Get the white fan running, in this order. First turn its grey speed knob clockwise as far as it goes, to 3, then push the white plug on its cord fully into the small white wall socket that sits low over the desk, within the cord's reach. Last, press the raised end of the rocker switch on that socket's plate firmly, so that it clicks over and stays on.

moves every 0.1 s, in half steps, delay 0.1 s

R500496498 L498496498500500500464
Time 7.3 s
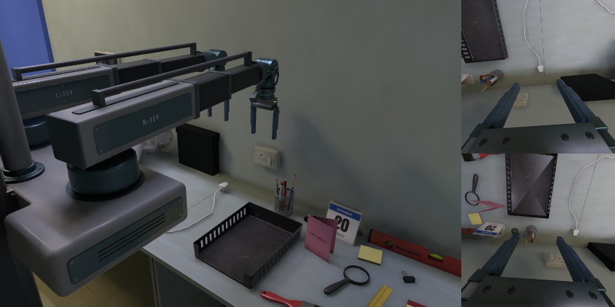C525 R532625548500600499422501562080e518562528 L486625599499600500421500562080e472562579

R511496489504502498500 L486496509500496500500
R533496476510506493500 L465496526500490500500
R556494459515512489500 L441496546500484500500
R575490446521516487500 L421496559500478500500
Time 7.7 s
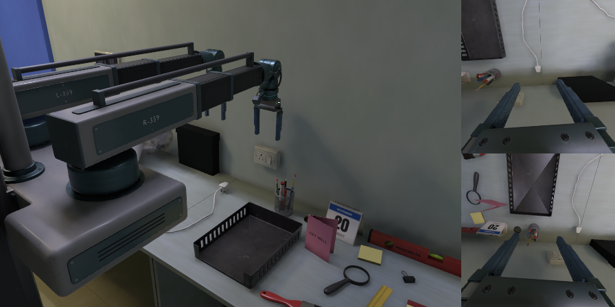C525 R536625545503600503423500564080e519562524 L482625603499600499418500558070e469562581

R582488435523518483500 L412496563500476500500
R582484431523518481500 L408496563502476500500
R578482427521518481500 L405496560502474500500
R576478425521516481500 L403496556500474500500
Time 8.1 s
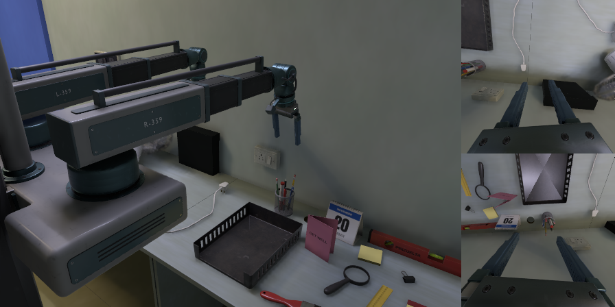C525 R553623532516597518432498574080e526562504 L463625617499600500410500543044e454562593

R572474424521516479500 L401496554500476500500
R569472420521518479500 L401496552500476500500
R565470416519518479500 L399496548502476500500
R561466414519518479500 L396496544502474500500
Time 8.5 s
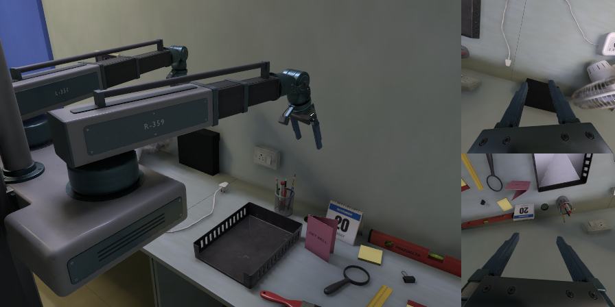C525 R569618516533590529441495581080e529562483 L442625628500600499403500526044e436562603

R555464413517518477500 L396496540500474502500
R553462409517518477500 L394496536500476502500
R549458407517518475500 L392496534500476500500
R543456405515518475500 L392496530500476500500
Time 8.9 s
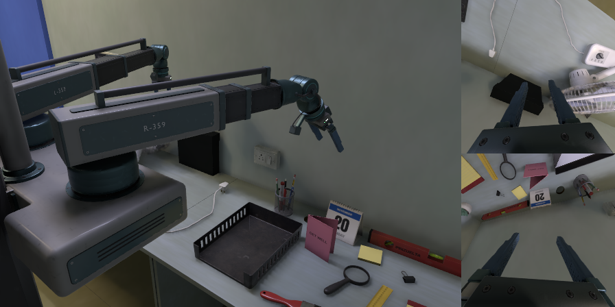C525 R580611497550579535451493587080e528562464 L420625637500600500400500507044e417562612

R536454404515518475500 L391496528500476500500
R533454404515516475500 L391496524502476500500
R528452402513516475500 L389496520502476500500
R522450401511518475500 L389496516500476502500
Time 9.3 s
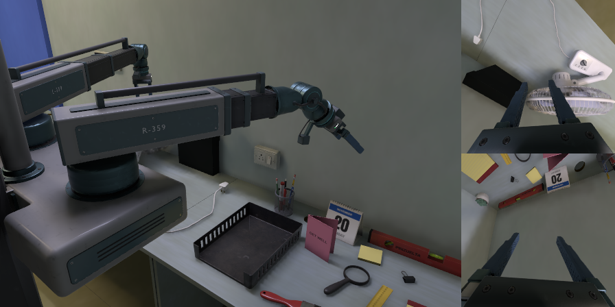C525 R587604480565567536459491591080e524562446 L400625642500600500400500492044e397562617

R516448399510518473500 L389496514500474502500
R510446399510518473500 L388496510500476500500
R505452412509516477500 L388496506500476500500
R502462432507512482500 L388496502500476500500
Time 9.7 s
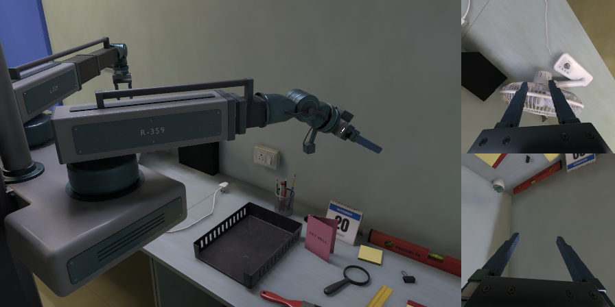C525 R591592457582549530470490595080e518562431 L374625646500600500404500472044e377562620

R502474458 L388496500500476500500
R501488482502502496500 L388498496500476500500
R500496494500502498500 L387498492500476502500
L387498489500476502500
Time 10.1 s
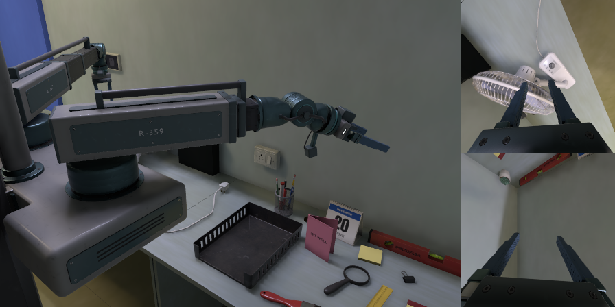C525 R591588450586542528473490596080e514562425 L350625646501600499411500455044e356562621

L403496488502480500500
L425496488502484500500
L455496493500490502500
L482496495
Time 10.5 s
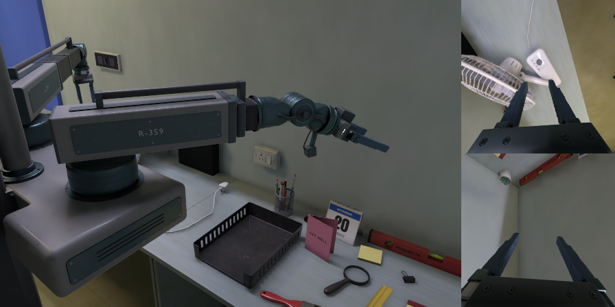C525 R591588450586542528474490596080e514562425 L332625644500600500418500443044e338562619

hold
L500496498500500500500
L500496498
hold
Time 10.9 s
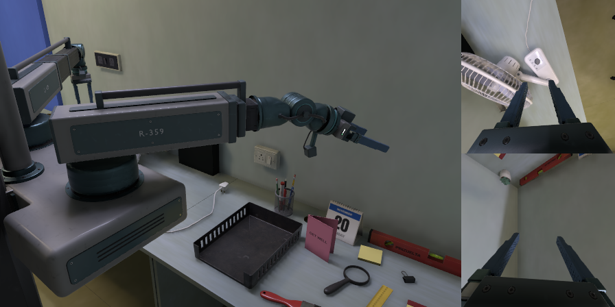C525 R591588450586542528474490596080e514562425 L330625644500600500418500442044e337562619

R500498496
R500498494
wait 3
L500498498
R500504496e500506498 L500502498e500506500
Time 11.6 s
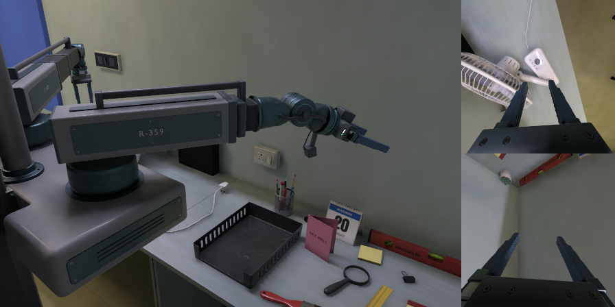C525 R591588450586542528474490596080e514562425 L330625644500600500418500442044e337562619

R500512496e500514498 L500512498e500514500
R500522498e500524498 L500522498e500524500
R500530498e500532500 L500528498e500532500
R500536498e502538500 L500536498e500538500
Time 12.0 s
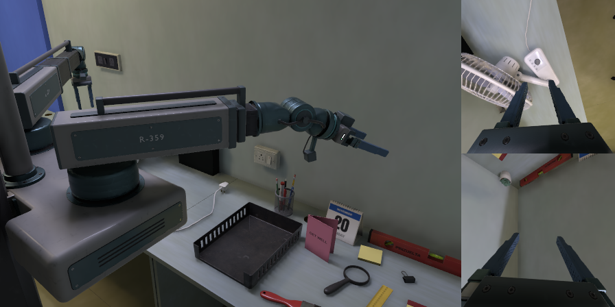C525 R591592450586542528474490596080e514564424 L330628644500600500418500442044e337564619

R500544498e502542500 L500544498e500542500
R500552498e504546500 L500550498e500546500
R500558498e504546500 L500556498e500546500
R500554496e504546500 L500556496e500546498
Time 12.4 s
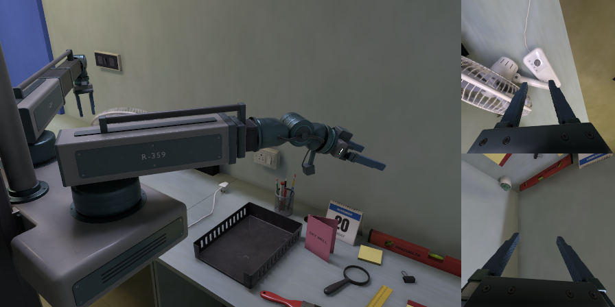C525 R591602450586543528474490596080e514573425 L330638644500600500418500442044e337573619

R500548496e502544498 L500554496e500544498
R500548498e500546500 L498556498e498546500
R500548498e502546500 L498554498e498546500
R500548498e500544500 L500554498e500544500
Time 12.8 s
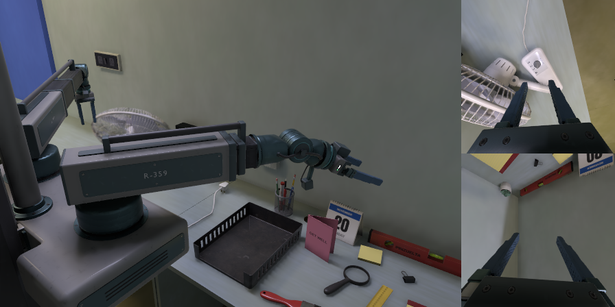C525 R591612450586544528474490596080e514583425 L330648644500600500418500442044e337583619

R500550496e502544500 L500556498e500544500
R500552498e502546500 L500558498e500546500
R500548498e500546500 L500554498e500546500
R500546498e500546500 L500554498e500546500
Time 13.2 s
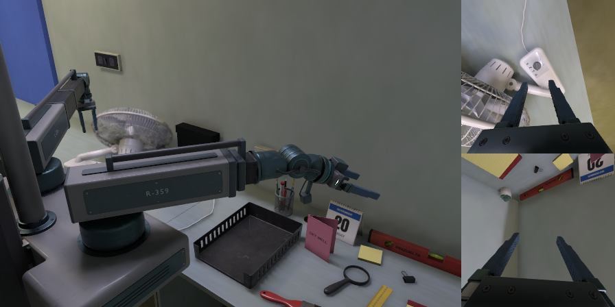C525 R591622450585544528474490596080e514593425 L330658644500600500418500442044e337593619

R500546498e500544498 L500554498e500544500
R500548498e500546500 L500554498e500546500
R500550498e500544500 L500554498e500544500
R500548498e500544500 L500554498e500544500
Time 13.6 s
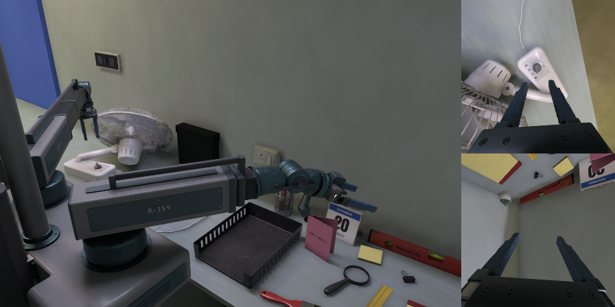C525 R591632450586544528474490596080e514603425 L330668644500600500418500442044e337603619

R500548496e500544498 L500554498e500544500
R500550496e500546498 L500556498e500546500
R500548498e500544500 L500554498e500544500
R500548498e500544500 L500556498e500544500
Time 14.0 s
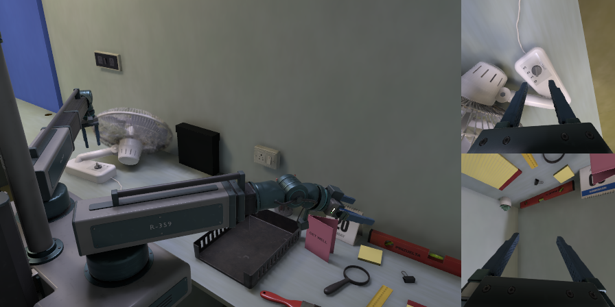C525 R591642450586544528474490596080e514613425 L330678644500600500418500442044e337613619

R498550498e500546500 L500556498e500546500
R500548498e500544500 L500554498e500544500
R500548498e500544500 L500554498e500544500
R500548498e502544500 L500554498e500544500
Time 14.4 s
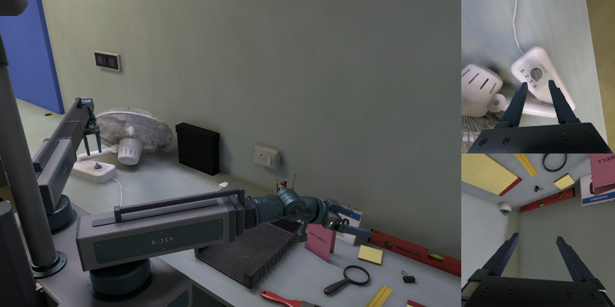C525 R591652450586544528474490596080e514623425 L330688644500600500418500442044e337623619

R500550498e500546500 L500556498e500546500
R500546498e500544500 L500552498e500544500
R500540498e498546498 L500548498e500546500
R500532498e496540498 L500538498e500540500
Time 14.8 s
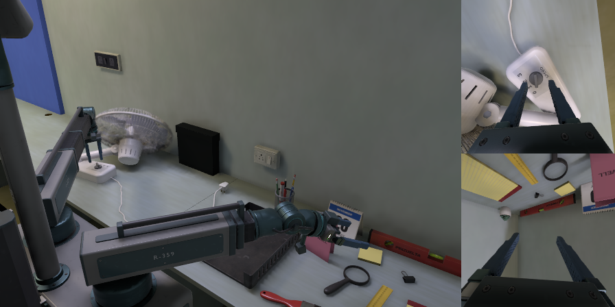C525 R591662450586543528474490596080e514633425 L330698644500600500418500442044e337633619

R500522498e498528498 L500524498e500528500
R500512498e500514498 L500512498e500514500
hold
hold
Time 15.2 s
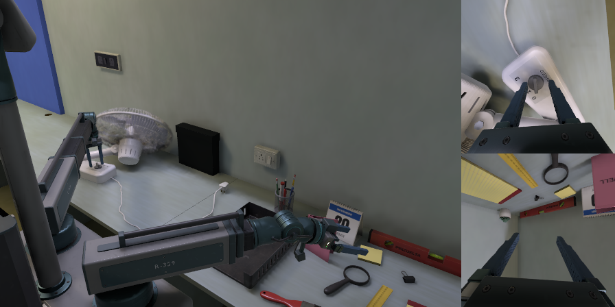C525 R591667450586542528474490596080e514640425 L330703643500600500418500442044e337640619

hold
L504496502500500500481
L508498504500500500460
L508498502500500500460
L502498500500500500460
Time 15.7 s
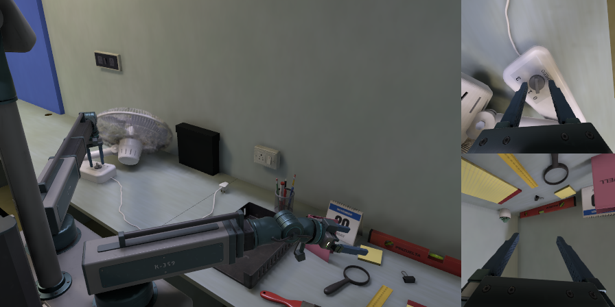C525 R591666450586542528474490596080e514640425 L331703644500600500418500442044e337640620

L500496498500500500467
hold
hold
L500498498502504500500
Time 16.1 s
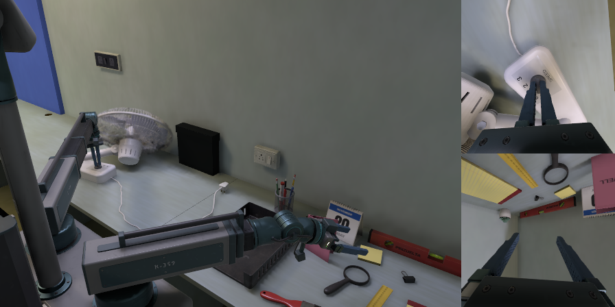C525 R591666450586542528474490596080e514640425 L332703644500600500418499442008e338640620

L500498498502526500500
L500498498500552500500
L500498498500578500500
L500498498500596500500
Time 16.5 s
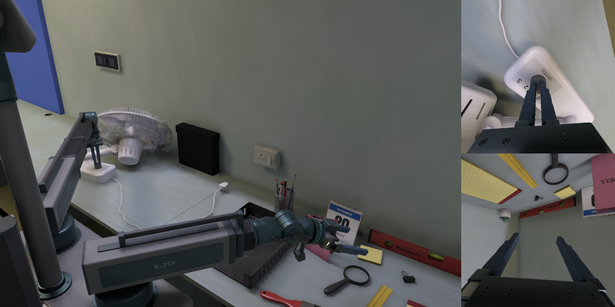C525 R591666450586542528474490596080e514640425 L332703644500600500409500459008e338640620

L500498498500608500500
L502498498502612500500
L502498498502612500500
L502498498502612500500
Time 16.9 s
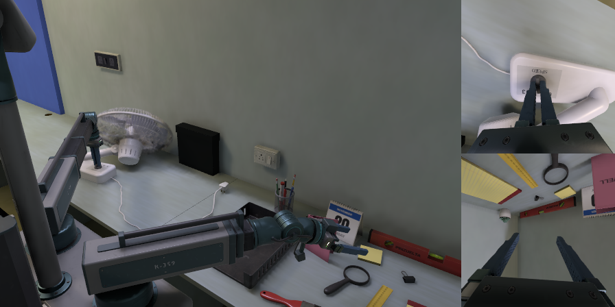C525 R591666450586542528474490596080e514640425 L331703644500600500405500531008e337640620

L502498498502610500500
L502498498502604500500
L502498498502590500500
L502498498502572500500
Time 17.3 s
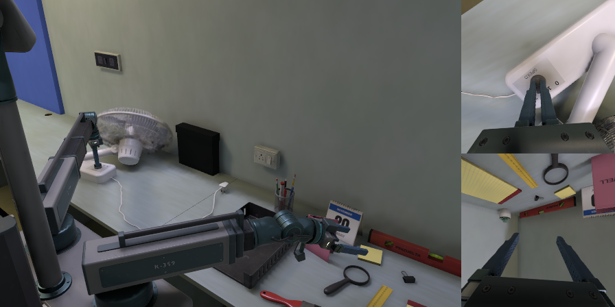C525 R591666450586542528474490596080e514640425 L331703644500600500455500589008e337640620

L504498498502550500500
L504498498500532500500
L504498496500516500500
hold
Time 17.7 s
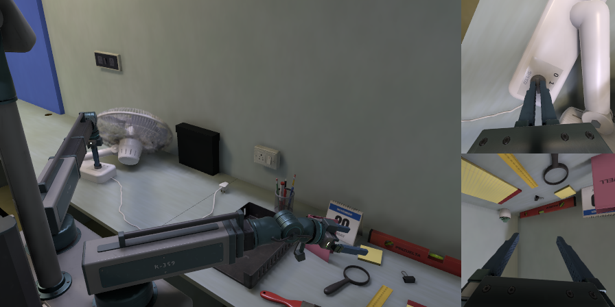C525 R591666450586542528474490596080e514640425 L331703644500600500492500600008e337640620

hold
L502496496502504500532
hold
L504496496500504500500
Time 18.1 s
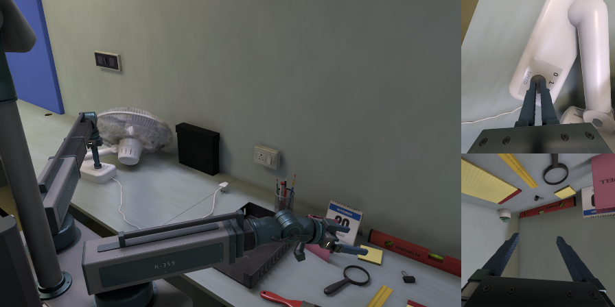C525 R591666450586542528474490596080e514640425 L331703644500600500494500600008e337640620

hold
hold
L500496498
hold
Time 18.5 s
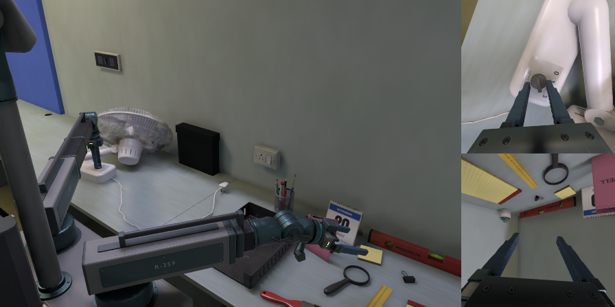C525 R591667450586542528474490596080e514640425 L332703644500600500495500600040e338640620

R498498498
L498496500502500500500
L498496500510500501500
L500494500518500505500
L502490498528500506500
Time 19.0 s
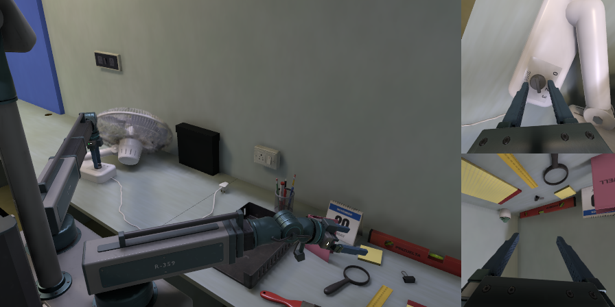C525 R591667450586542528474490596080e514640425 L331703644499600504495496600040e338640618

L502486498534500506500
L510480495538500506500
L526474493538502506500
L557476483530506502500
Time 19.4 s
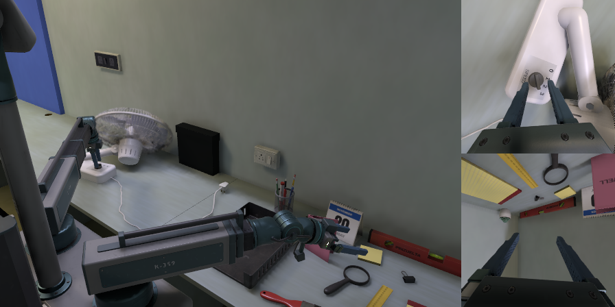C525 R591666450586542528474490596080e514640425 L333700644495596529496471596040e341640604

L587480475522510497500
L602488468510512491500
L606496464501512490530
R500498498 L608502466495512488500
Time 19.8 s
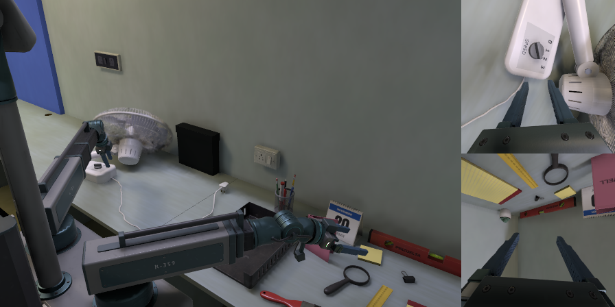C525 R591666450586542528474490596080e514640425 L351697639500591541502459591040e353640590

L610506468491514488500
L611506474489516489500
L613504479487516489500
L613502485487516487500
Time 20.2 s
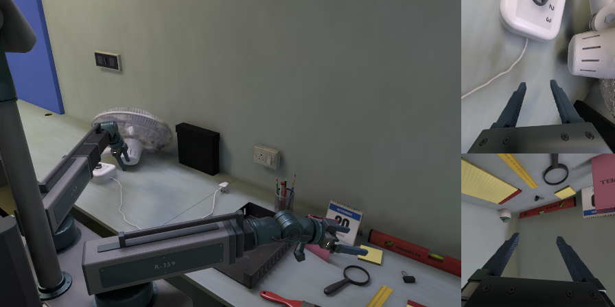C525 R591667450586542528474490596080e514640425 L372698633510593535507464593051e367640586

L612500490487516487500
L612500490487516489500
L614498489487516491500
L614498491487516491500
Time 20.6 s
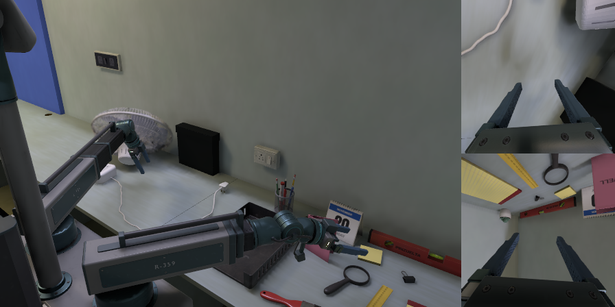C525 R591667450586542528474490596080e514640425 L399699631522595524517473595070e382640590

L612496492487516489500
L610496490487516489500
L611494486487518491500
L611494484487518491500
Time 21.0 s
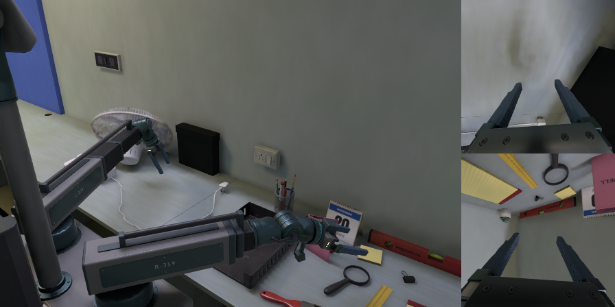C525 R591667450586542528474490596080e514640425 L423699629531594512526480594070e397640596

L609492482487516491500
L609492480487516491500
L609490478488518493500
L609490476486518493500
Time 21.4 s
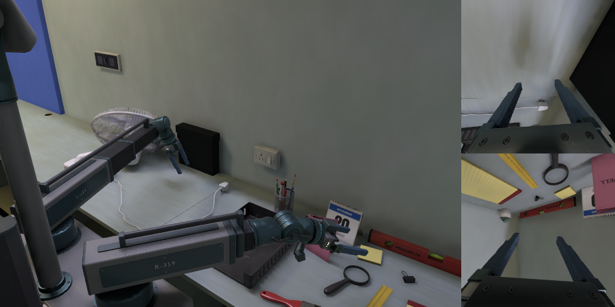C525 R591667450586542528474490596080e514640425 L443699626536593500535486592070e415640601

L609488472486518493500
L606488468488518493500
L604486464488518493500
L602486462486518495500
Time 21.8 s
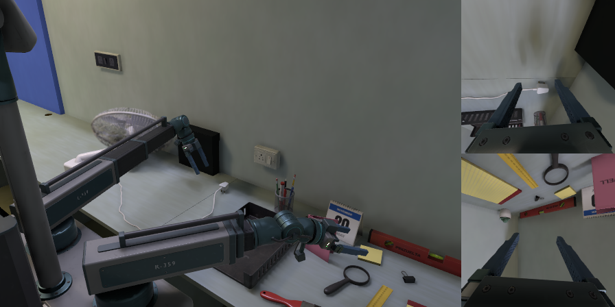C525 R591667450586542528474490596080e514640425 L469697620540590485548494587070e433640605

L600486460486518495500
L582486465490514495500
L557488475494510496500
L527492484496506498500
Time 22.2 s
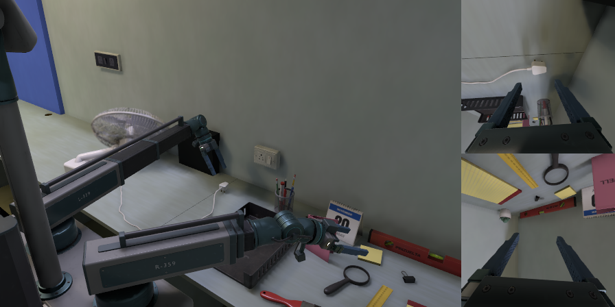C525 R591667450586542528474490596080e514640424 L488695612540587472558499581070e451640607

hold
L498496500
L498496500
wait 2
R498502500 L498500500
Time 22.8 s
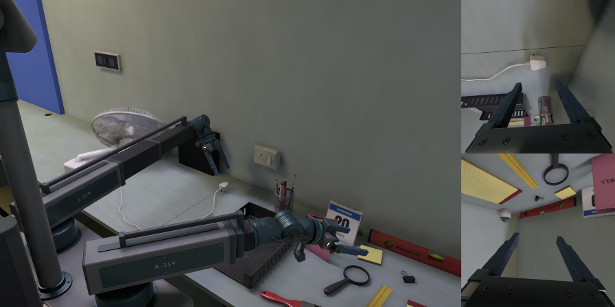C525 R591667450586542528474490596080e514640424 L491695611540587470560500580070e455640607

R498514500e500516500 L498512500e500516500
R500530498e502532500 L500530500e500532500
R500546498e502542500 L500546498e502542498
R500554498e504546500 L500554498e504546496
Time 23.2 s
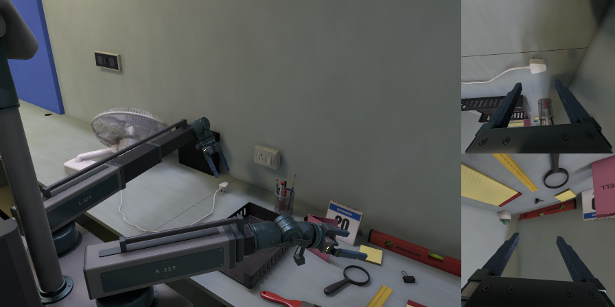C525 R591671450586542528474490596080e514643425 L491699611540587470559500580070e455643607

R498552500e502546500 L498554498e504546496
R498548498e502544500 L498550498e502544498
R498540498e498546500 L498542498e496546502
R498526498e498534498 L500526500e494534504
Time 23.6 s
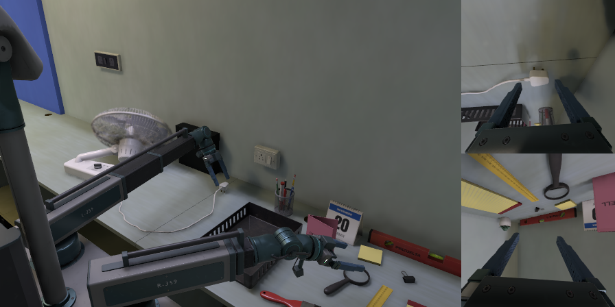C525 R591682450586543528474490596080e514653425 L491710611539587471559500580070e455653607

R498508500
hold
L498494498
hold
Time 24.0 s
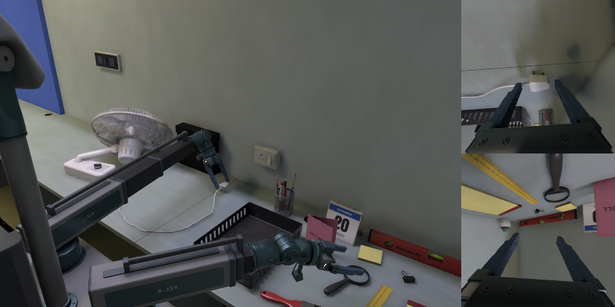C525 R591684450586542528474490596080e514658425 L491712611540587470559500580070e455658607

hold
L500498502500498500500
L500498504500498500460
L500498502500498500460
L500496500500500500460
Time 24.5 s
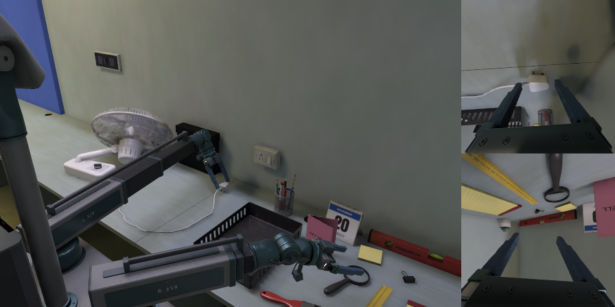C525 R591684450586542528474490596080e514658425 L491712612540587471559500581070e455658607

hold
L500496500500500500460
L498496500500500500460
L498496500500500500490
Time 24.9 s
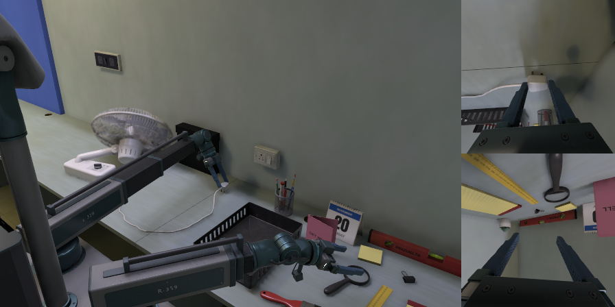C525 R591685450586542528474490596080e514658425 L491712612540587471559500581043e455658608

L498496498500500500490
L500496498500500500490
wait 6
L496492498502496492500
L496484498505490484500
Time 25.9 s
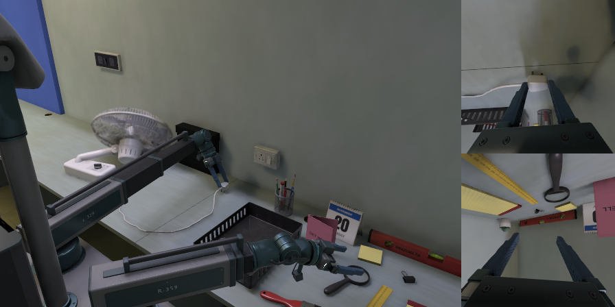C525 R591685450586542528474490596080e514658425 L491712612540587470559501581043e455658608

L498476496509486475500
L504472494512482473500
L507470490516480473500
L511470487519478475500
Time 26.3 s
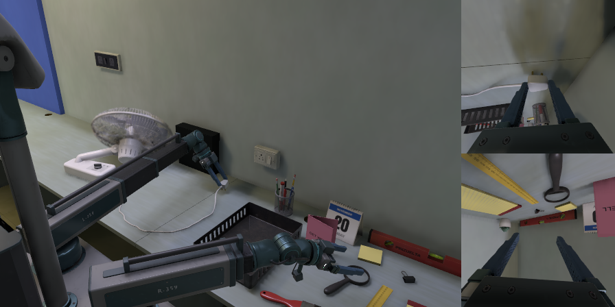C525 R591684450586542528474490596080e514658425 L491709611555581480550487586043e447658601

L513474487523476481500
L517478485525476487500
L521482483528478492500
L523486483530478496500
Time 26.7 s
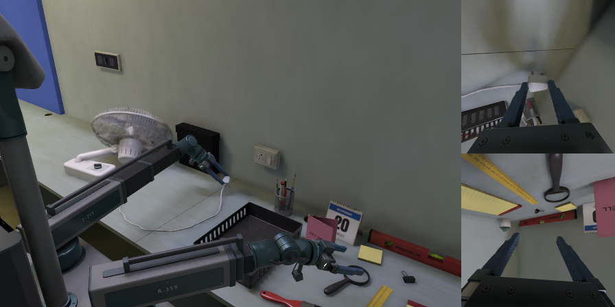C525 R591684450586542528474490596080e514658425 L494704609568574503532467589043e441658585

L525486483532480500500
L525484483532482502500
L525480485534484502500
L525474485534486502500
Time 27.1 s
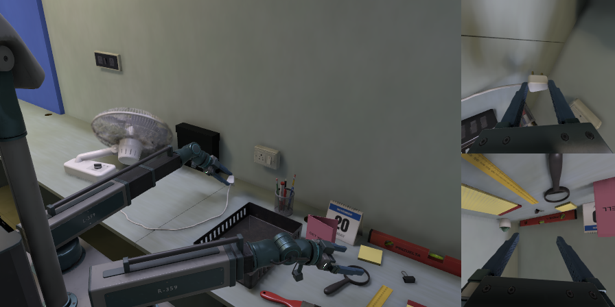C525 R591685450586542528474490596080e514658425 L500702605565570528520448583043e446658566

L525468485536486502500
L525460485536488500500
L523454487538490498500
L523446487538492496500
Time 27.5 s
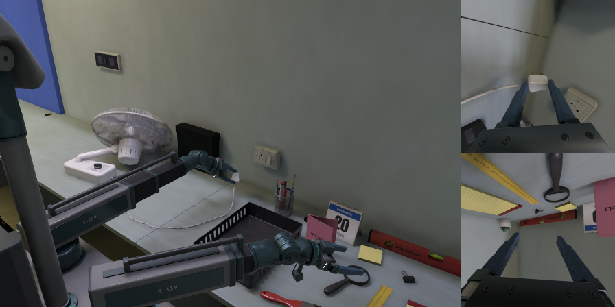C525 R591685450586542528474490596080e514658425 L506696603560561552513428569043e452658550

L523440489538494494500
L521434489538496492500
L520430491535500490500
L520426493535502488500
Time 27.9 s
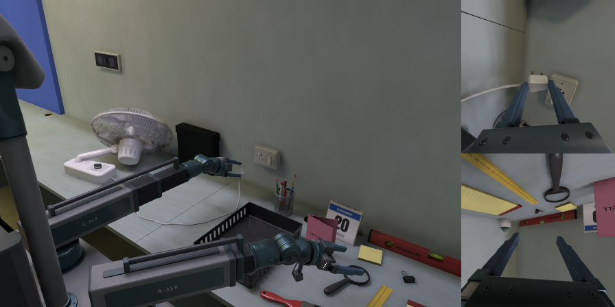C525 R591685450586542528474490596080e514658425 L511685600559543568508412547043e457658539

L520422493535504486500
L520420493535506484500
L518420495533510484500
L518424499531512484500
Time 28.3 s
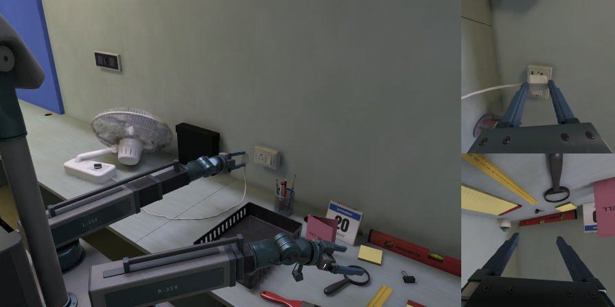C525 R591685450586542528474490596080e514658425 L515670599564519575500403524043e458658535

L514438501525514487500
L512456499518514491500
L510466499514516493500
L512468501514520495500
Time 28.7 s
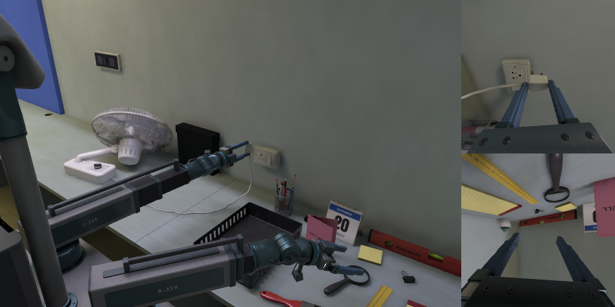C525 R591685450586542528474490596080e514658425 L519658599571499570493400506043e457658537

L516474505514528497500
L520484507512534501500
L522502507506536506500
L518516507501532510500
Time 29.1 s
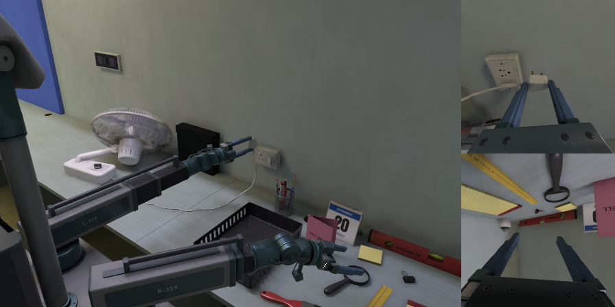C525 R591685450586542528474490596080e514658425 L522653599581492558491400499043e455658546

L512522505497524510500
L508518504496514508500
L502508502498506504500
hold
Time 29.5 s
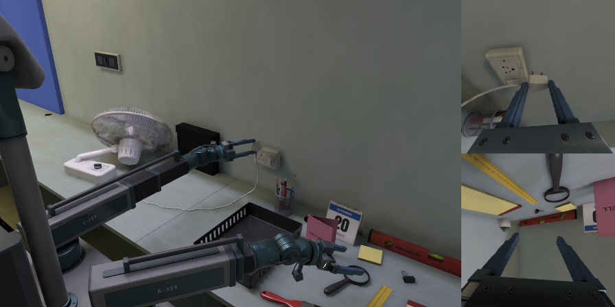C525 R591685450586542528474490596080e514658425 L527657601592499539498400500043e454658557

hold
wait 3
L498494496
hold
hold
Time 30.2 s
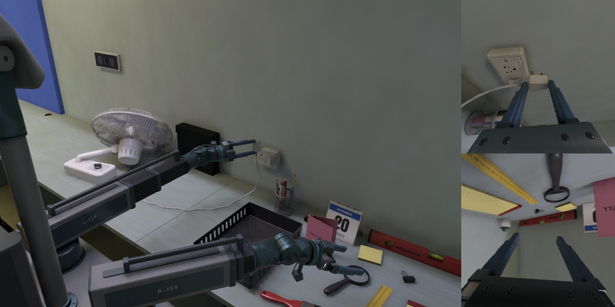C525 R591685450586542528474490596080e514658425 L527658601592499538499400500043e454658557

hold
R498500498 L498498500
R498512498e500516498 L496510500e500516500
R500530498e500532498 L496528498e498532500
R500546498e502544500 L498544498e500544500
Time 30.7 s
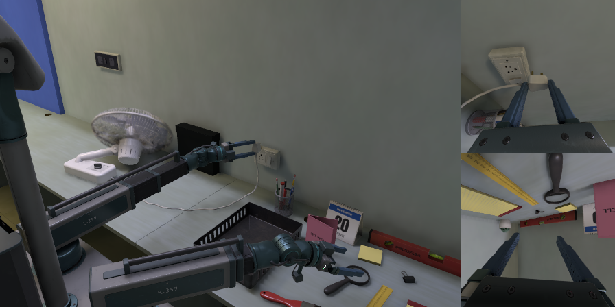C525 R591687450586542528474490596080e514659425 L526659601592499539499400500043e454659557

R498554498e504546500 L500552498e500546500
R498554500e502546500 L500552498e500546500
R498550500e502544500 L498550498e500544500
R498542500e500544500 L498542500e500544500
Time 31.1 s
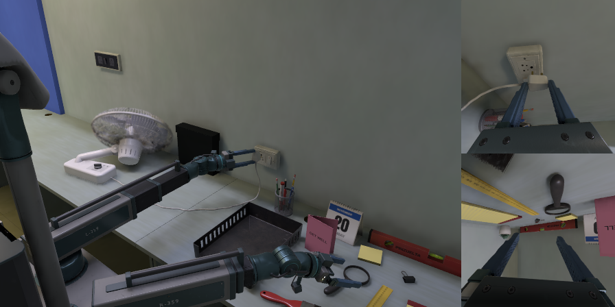C525 R592698450585544528474490596080e514669425 L527670601592500538500400501043e454669557

R498528498e496540498 L498528500e500540502
hold
hold
hold
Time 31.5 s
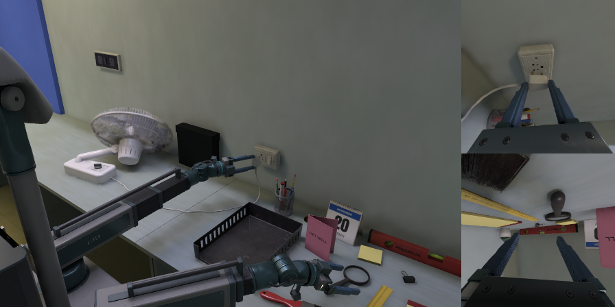C525 R592703450586542528474490596080e514676425 L527676601592499538499400500043e454676557

hold
hold
L501496512
L503494524
L503494524500500498500
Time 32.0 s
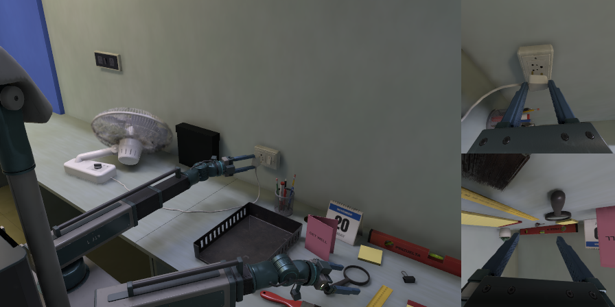C525 R591703450586542528474490596080e514676425 L527676602592499539499400500043e454676558

L503494516
L504496508
L506496502
L506496498
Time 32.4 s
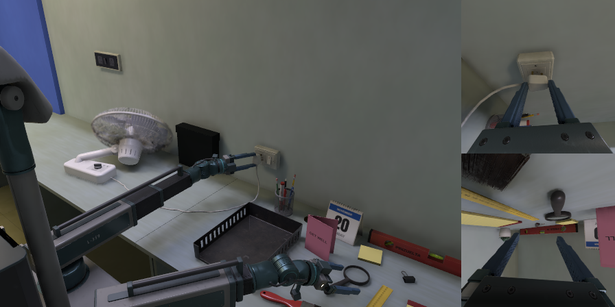C525 R591703450586542528474490596080e514676425 L528675606592499538498400501043e456676562

L504496498
L504496500
L504496500
L502496502
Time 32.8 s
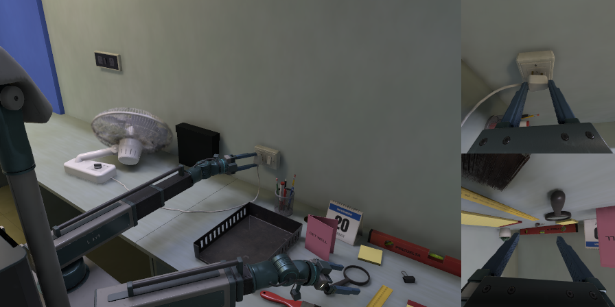C525 R591703450586542528474490596080e514676425 L529675606592499539498400501043e457676562

L502496502
hold
hold
L506496508
L511496513
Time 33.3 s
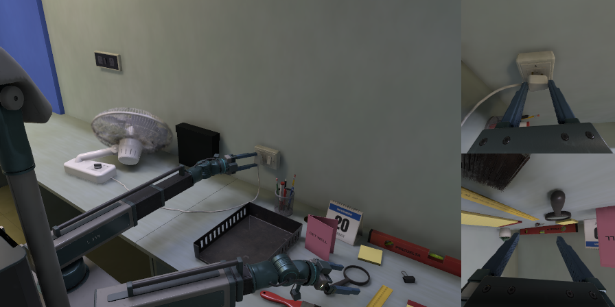C525 R591703450586542528474490596080e514676425 L529675606592499539499400500043e457676562

L515496519
L517496521
L519496523
L522496527
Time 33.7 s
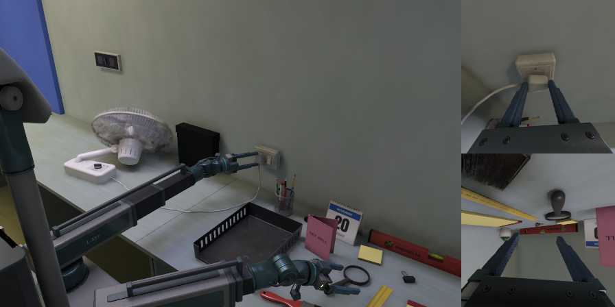C525 R591702449586542528474490596080e514676425 L531675608593499538499400500043e458676565

L522496527500498498500
L524496531
hold
hold
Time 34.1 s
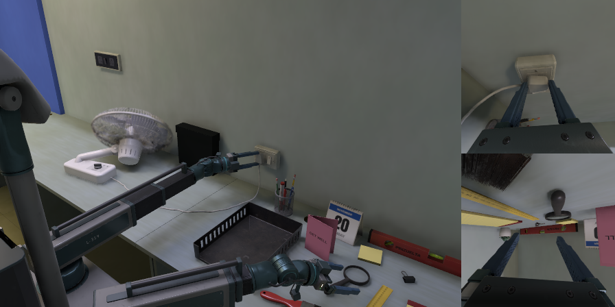C525 R591702449586542528474490596080e514676424 L532675609593499536499400500043e459676567

hold
L515496519502496498500
L509496510502498496500
L502494504
L500494500502500498500
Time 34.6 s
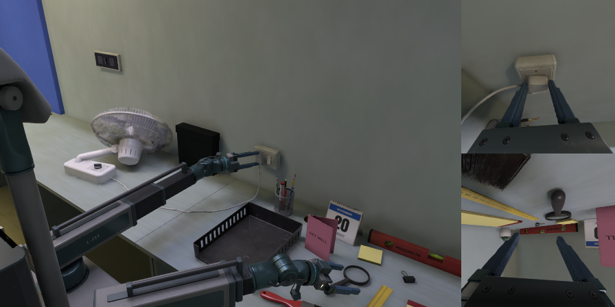C525 R591702449586542528474490596080e514676425 L532676609593499536499400501043e459676567

L498494498
L498494496
L496494494500500498500
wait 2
L496494494500500498513
hold
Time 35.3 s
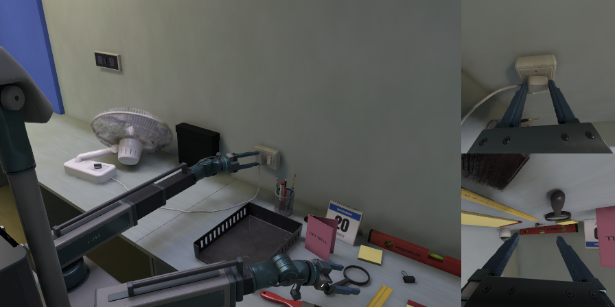C525 R591703450586542528474490596080e514676424 L532676609593499537499400500043e459676566

hold
hold
hold
hold
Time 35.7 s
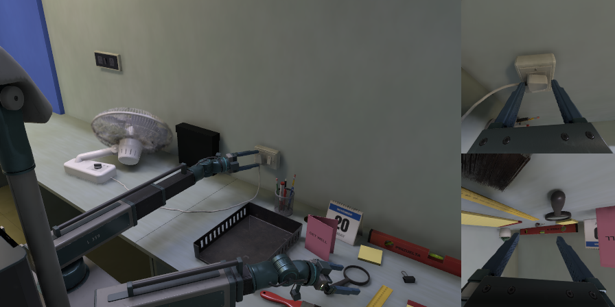C525 R591703449586542528474490596080e514676424 L531675609593498536498400500056e459676566

L496496498
L494496494
L489496487
L483496481
L485498477500498500460
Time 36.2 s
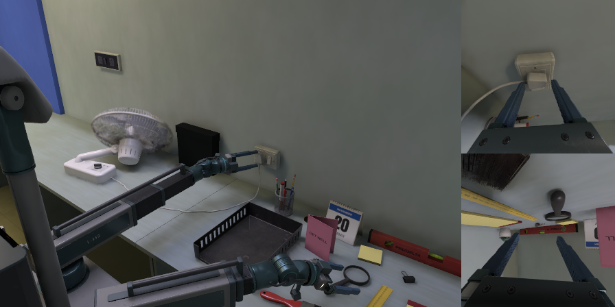C525 R592703450586542528474490596080e514676425 L530675607593498536498400500056e458676564

L495500476500494500460
L512504473498494502460
L530510466498494506500
L542516470496494508460
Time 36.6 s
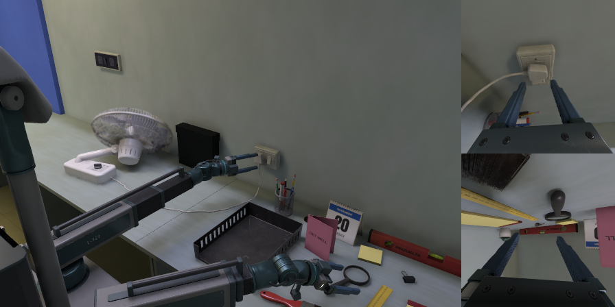C525 R591703450586542528474490596080e514676425 L531676602592500540499400501045e457676558

L549516475496494508462
L544514493496494506500
L535508510498494504500
L521502515
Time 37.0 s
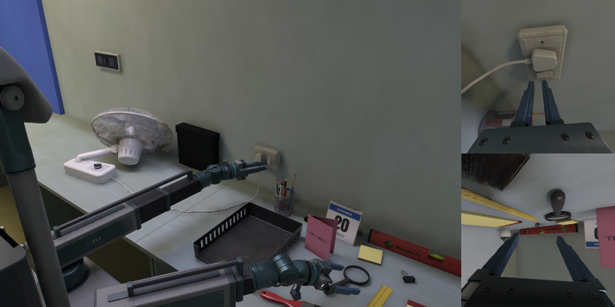C525 R591703450586542528474490596080e514676425 L540680599590505544504400503015e466676553

L508500508
L498498502500500500500
hold
hold
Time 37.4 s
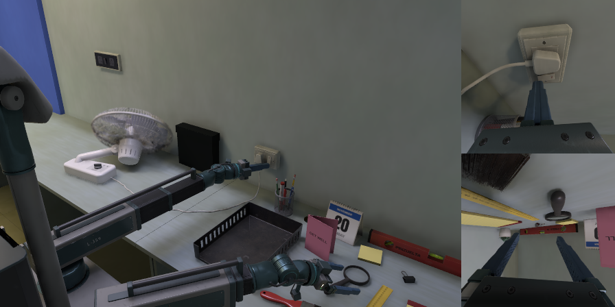C525 R591703450586542528474490596080e514676425 L542680600589506545505400504000e470676554

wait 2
L502496504
L509496510
L511498513
L509498512
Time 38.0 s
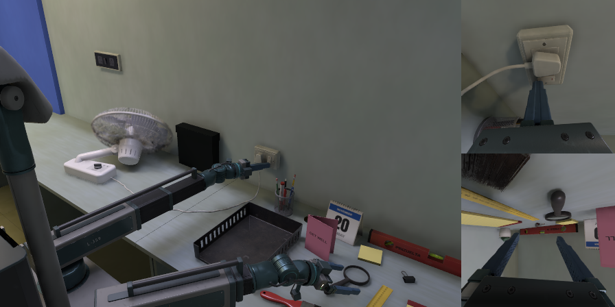C525 R591703450586542528474490596080e514676424 L544680602589506545505400504000e471676555

L507496512
L509496512
L509496514
hold
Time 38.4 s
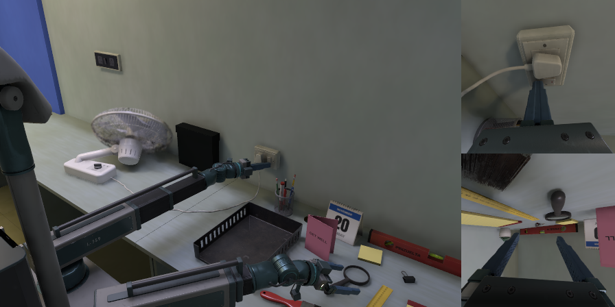C525 R591703449586542528474490596080e514676424 L544680602590507544506400504000e471676556

hold
L496496496
L481496477
L463496456
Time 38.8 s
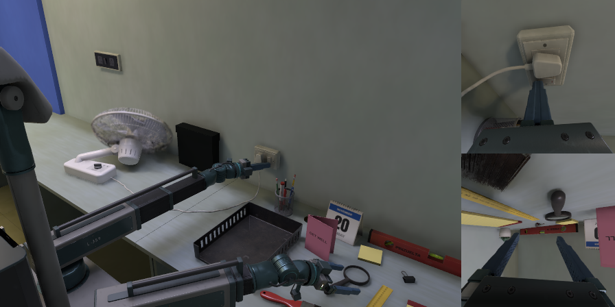C525 R591703449586542528474490596080e514676425 L544680602589507544506400504000e471676556

L453496443500500498540
L450496439500500500540
L455496443500500500540
L463496454500500500540
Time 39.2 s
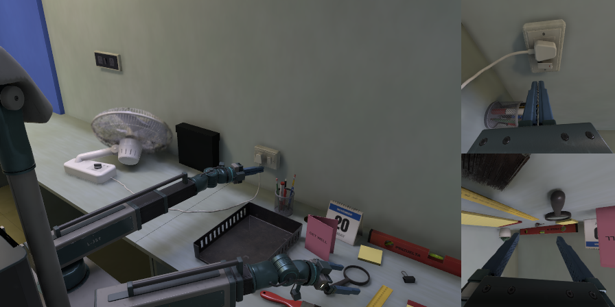C525 R591703450586542528474490596080e514676425 L534680590589506545505400504009e463676546

L472496468500500500540
L485498483500500500540
L494498492500500500535
hold
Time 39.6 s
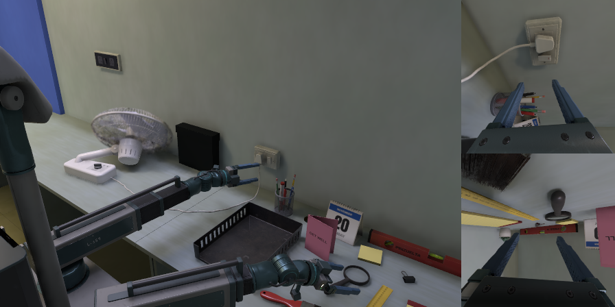C525 R591703449586542528474490596080e514676424 L530680585589506545505400504066e457676538

hold
hold
hold
hold
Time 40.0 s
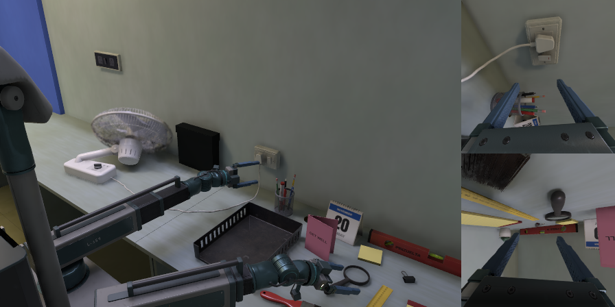C525 R591703450586542528474490596080e514676425 L530680584589506545505400504080e457676538

hold
hold
hold
hold
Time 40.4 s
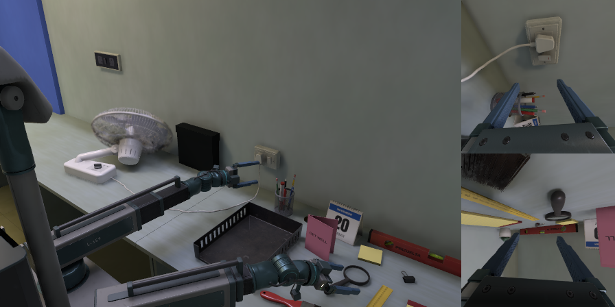C525 R591703450586542528474490596080e514676425 L530680584589506545505400504080e457676538

hold
hold
hold
hold
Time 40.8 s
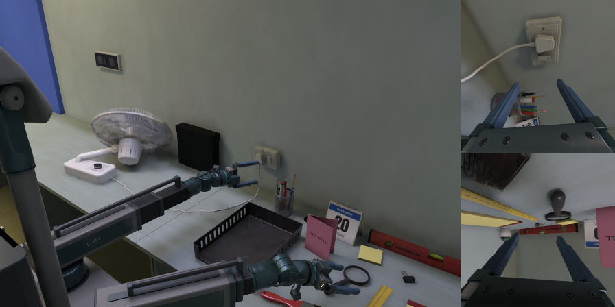C525 R591703450586542528474490596080e514676425 L530680584589506545505400504080e457676538

hold
hold
hold
hold
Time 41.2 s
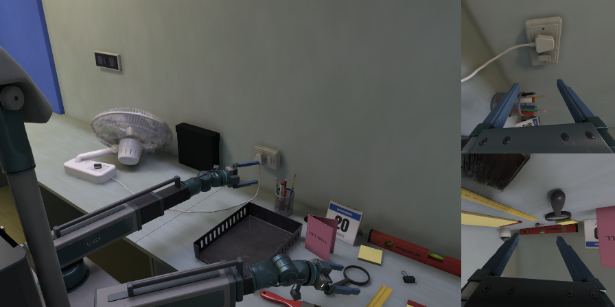C525 R591703450586542528474490596080e514676425 L530680584589506545505400504080e457676538

hold
hold
hold
hold
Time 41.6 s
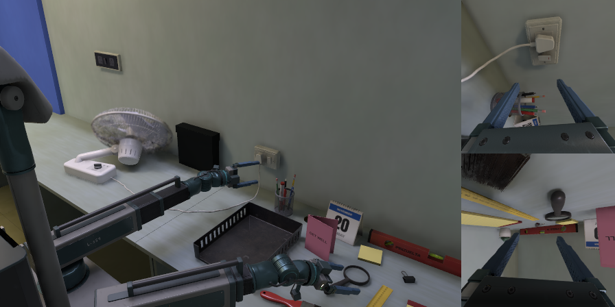C525 R591703450586542528474490596080e514676425 L530680584589506545505400504080e457676538

hold
hold
hold
hold
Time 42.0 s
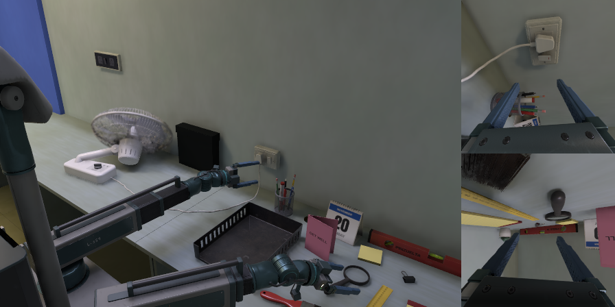C525 R591703450586542528474490596080e514676425 L530680584589506545505400504080e457676538

hold
hold
hold
hold
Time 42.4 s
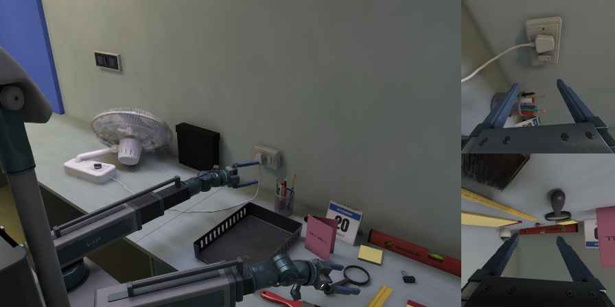C525 R591703450586542528474490596080e514676425 L530680584589506545505400504080e457676538

hold
hold
hold
hold
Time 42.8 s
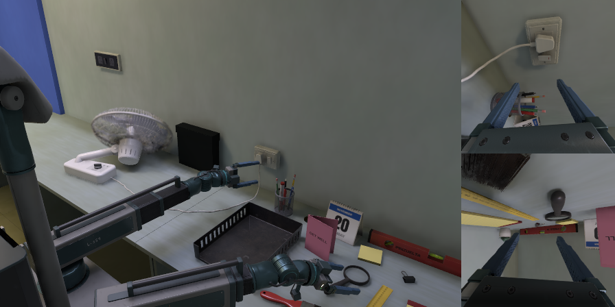C525 R591703450586542528474490596080e514676425 L530680584589506545505400504080e457676538

hold
hold
hold
hold
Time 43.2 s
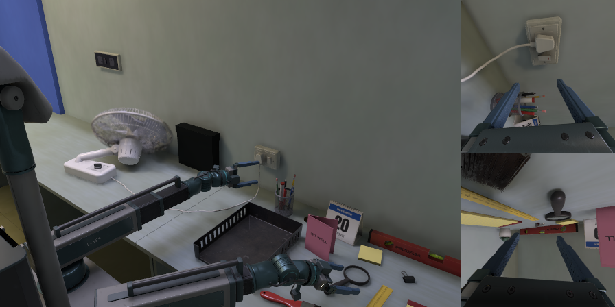C525 R591703450586542528474490596080e514676425 L530680584589506545505400504080e457676538

hold
hold
hold
hold
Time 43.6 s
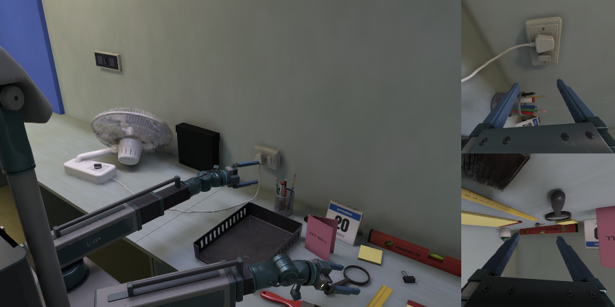C525 R591703450586542528474490596080e514676425 L530680584589506545505400504080e457676538

hold
hold
hold
hold
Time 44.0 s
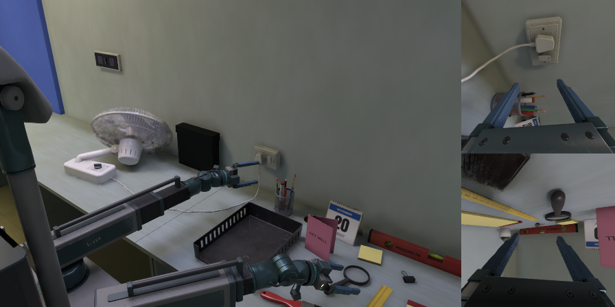C525 R591703450586542528474490596080e514676425 L530680584589506545505400504080e457676538

done
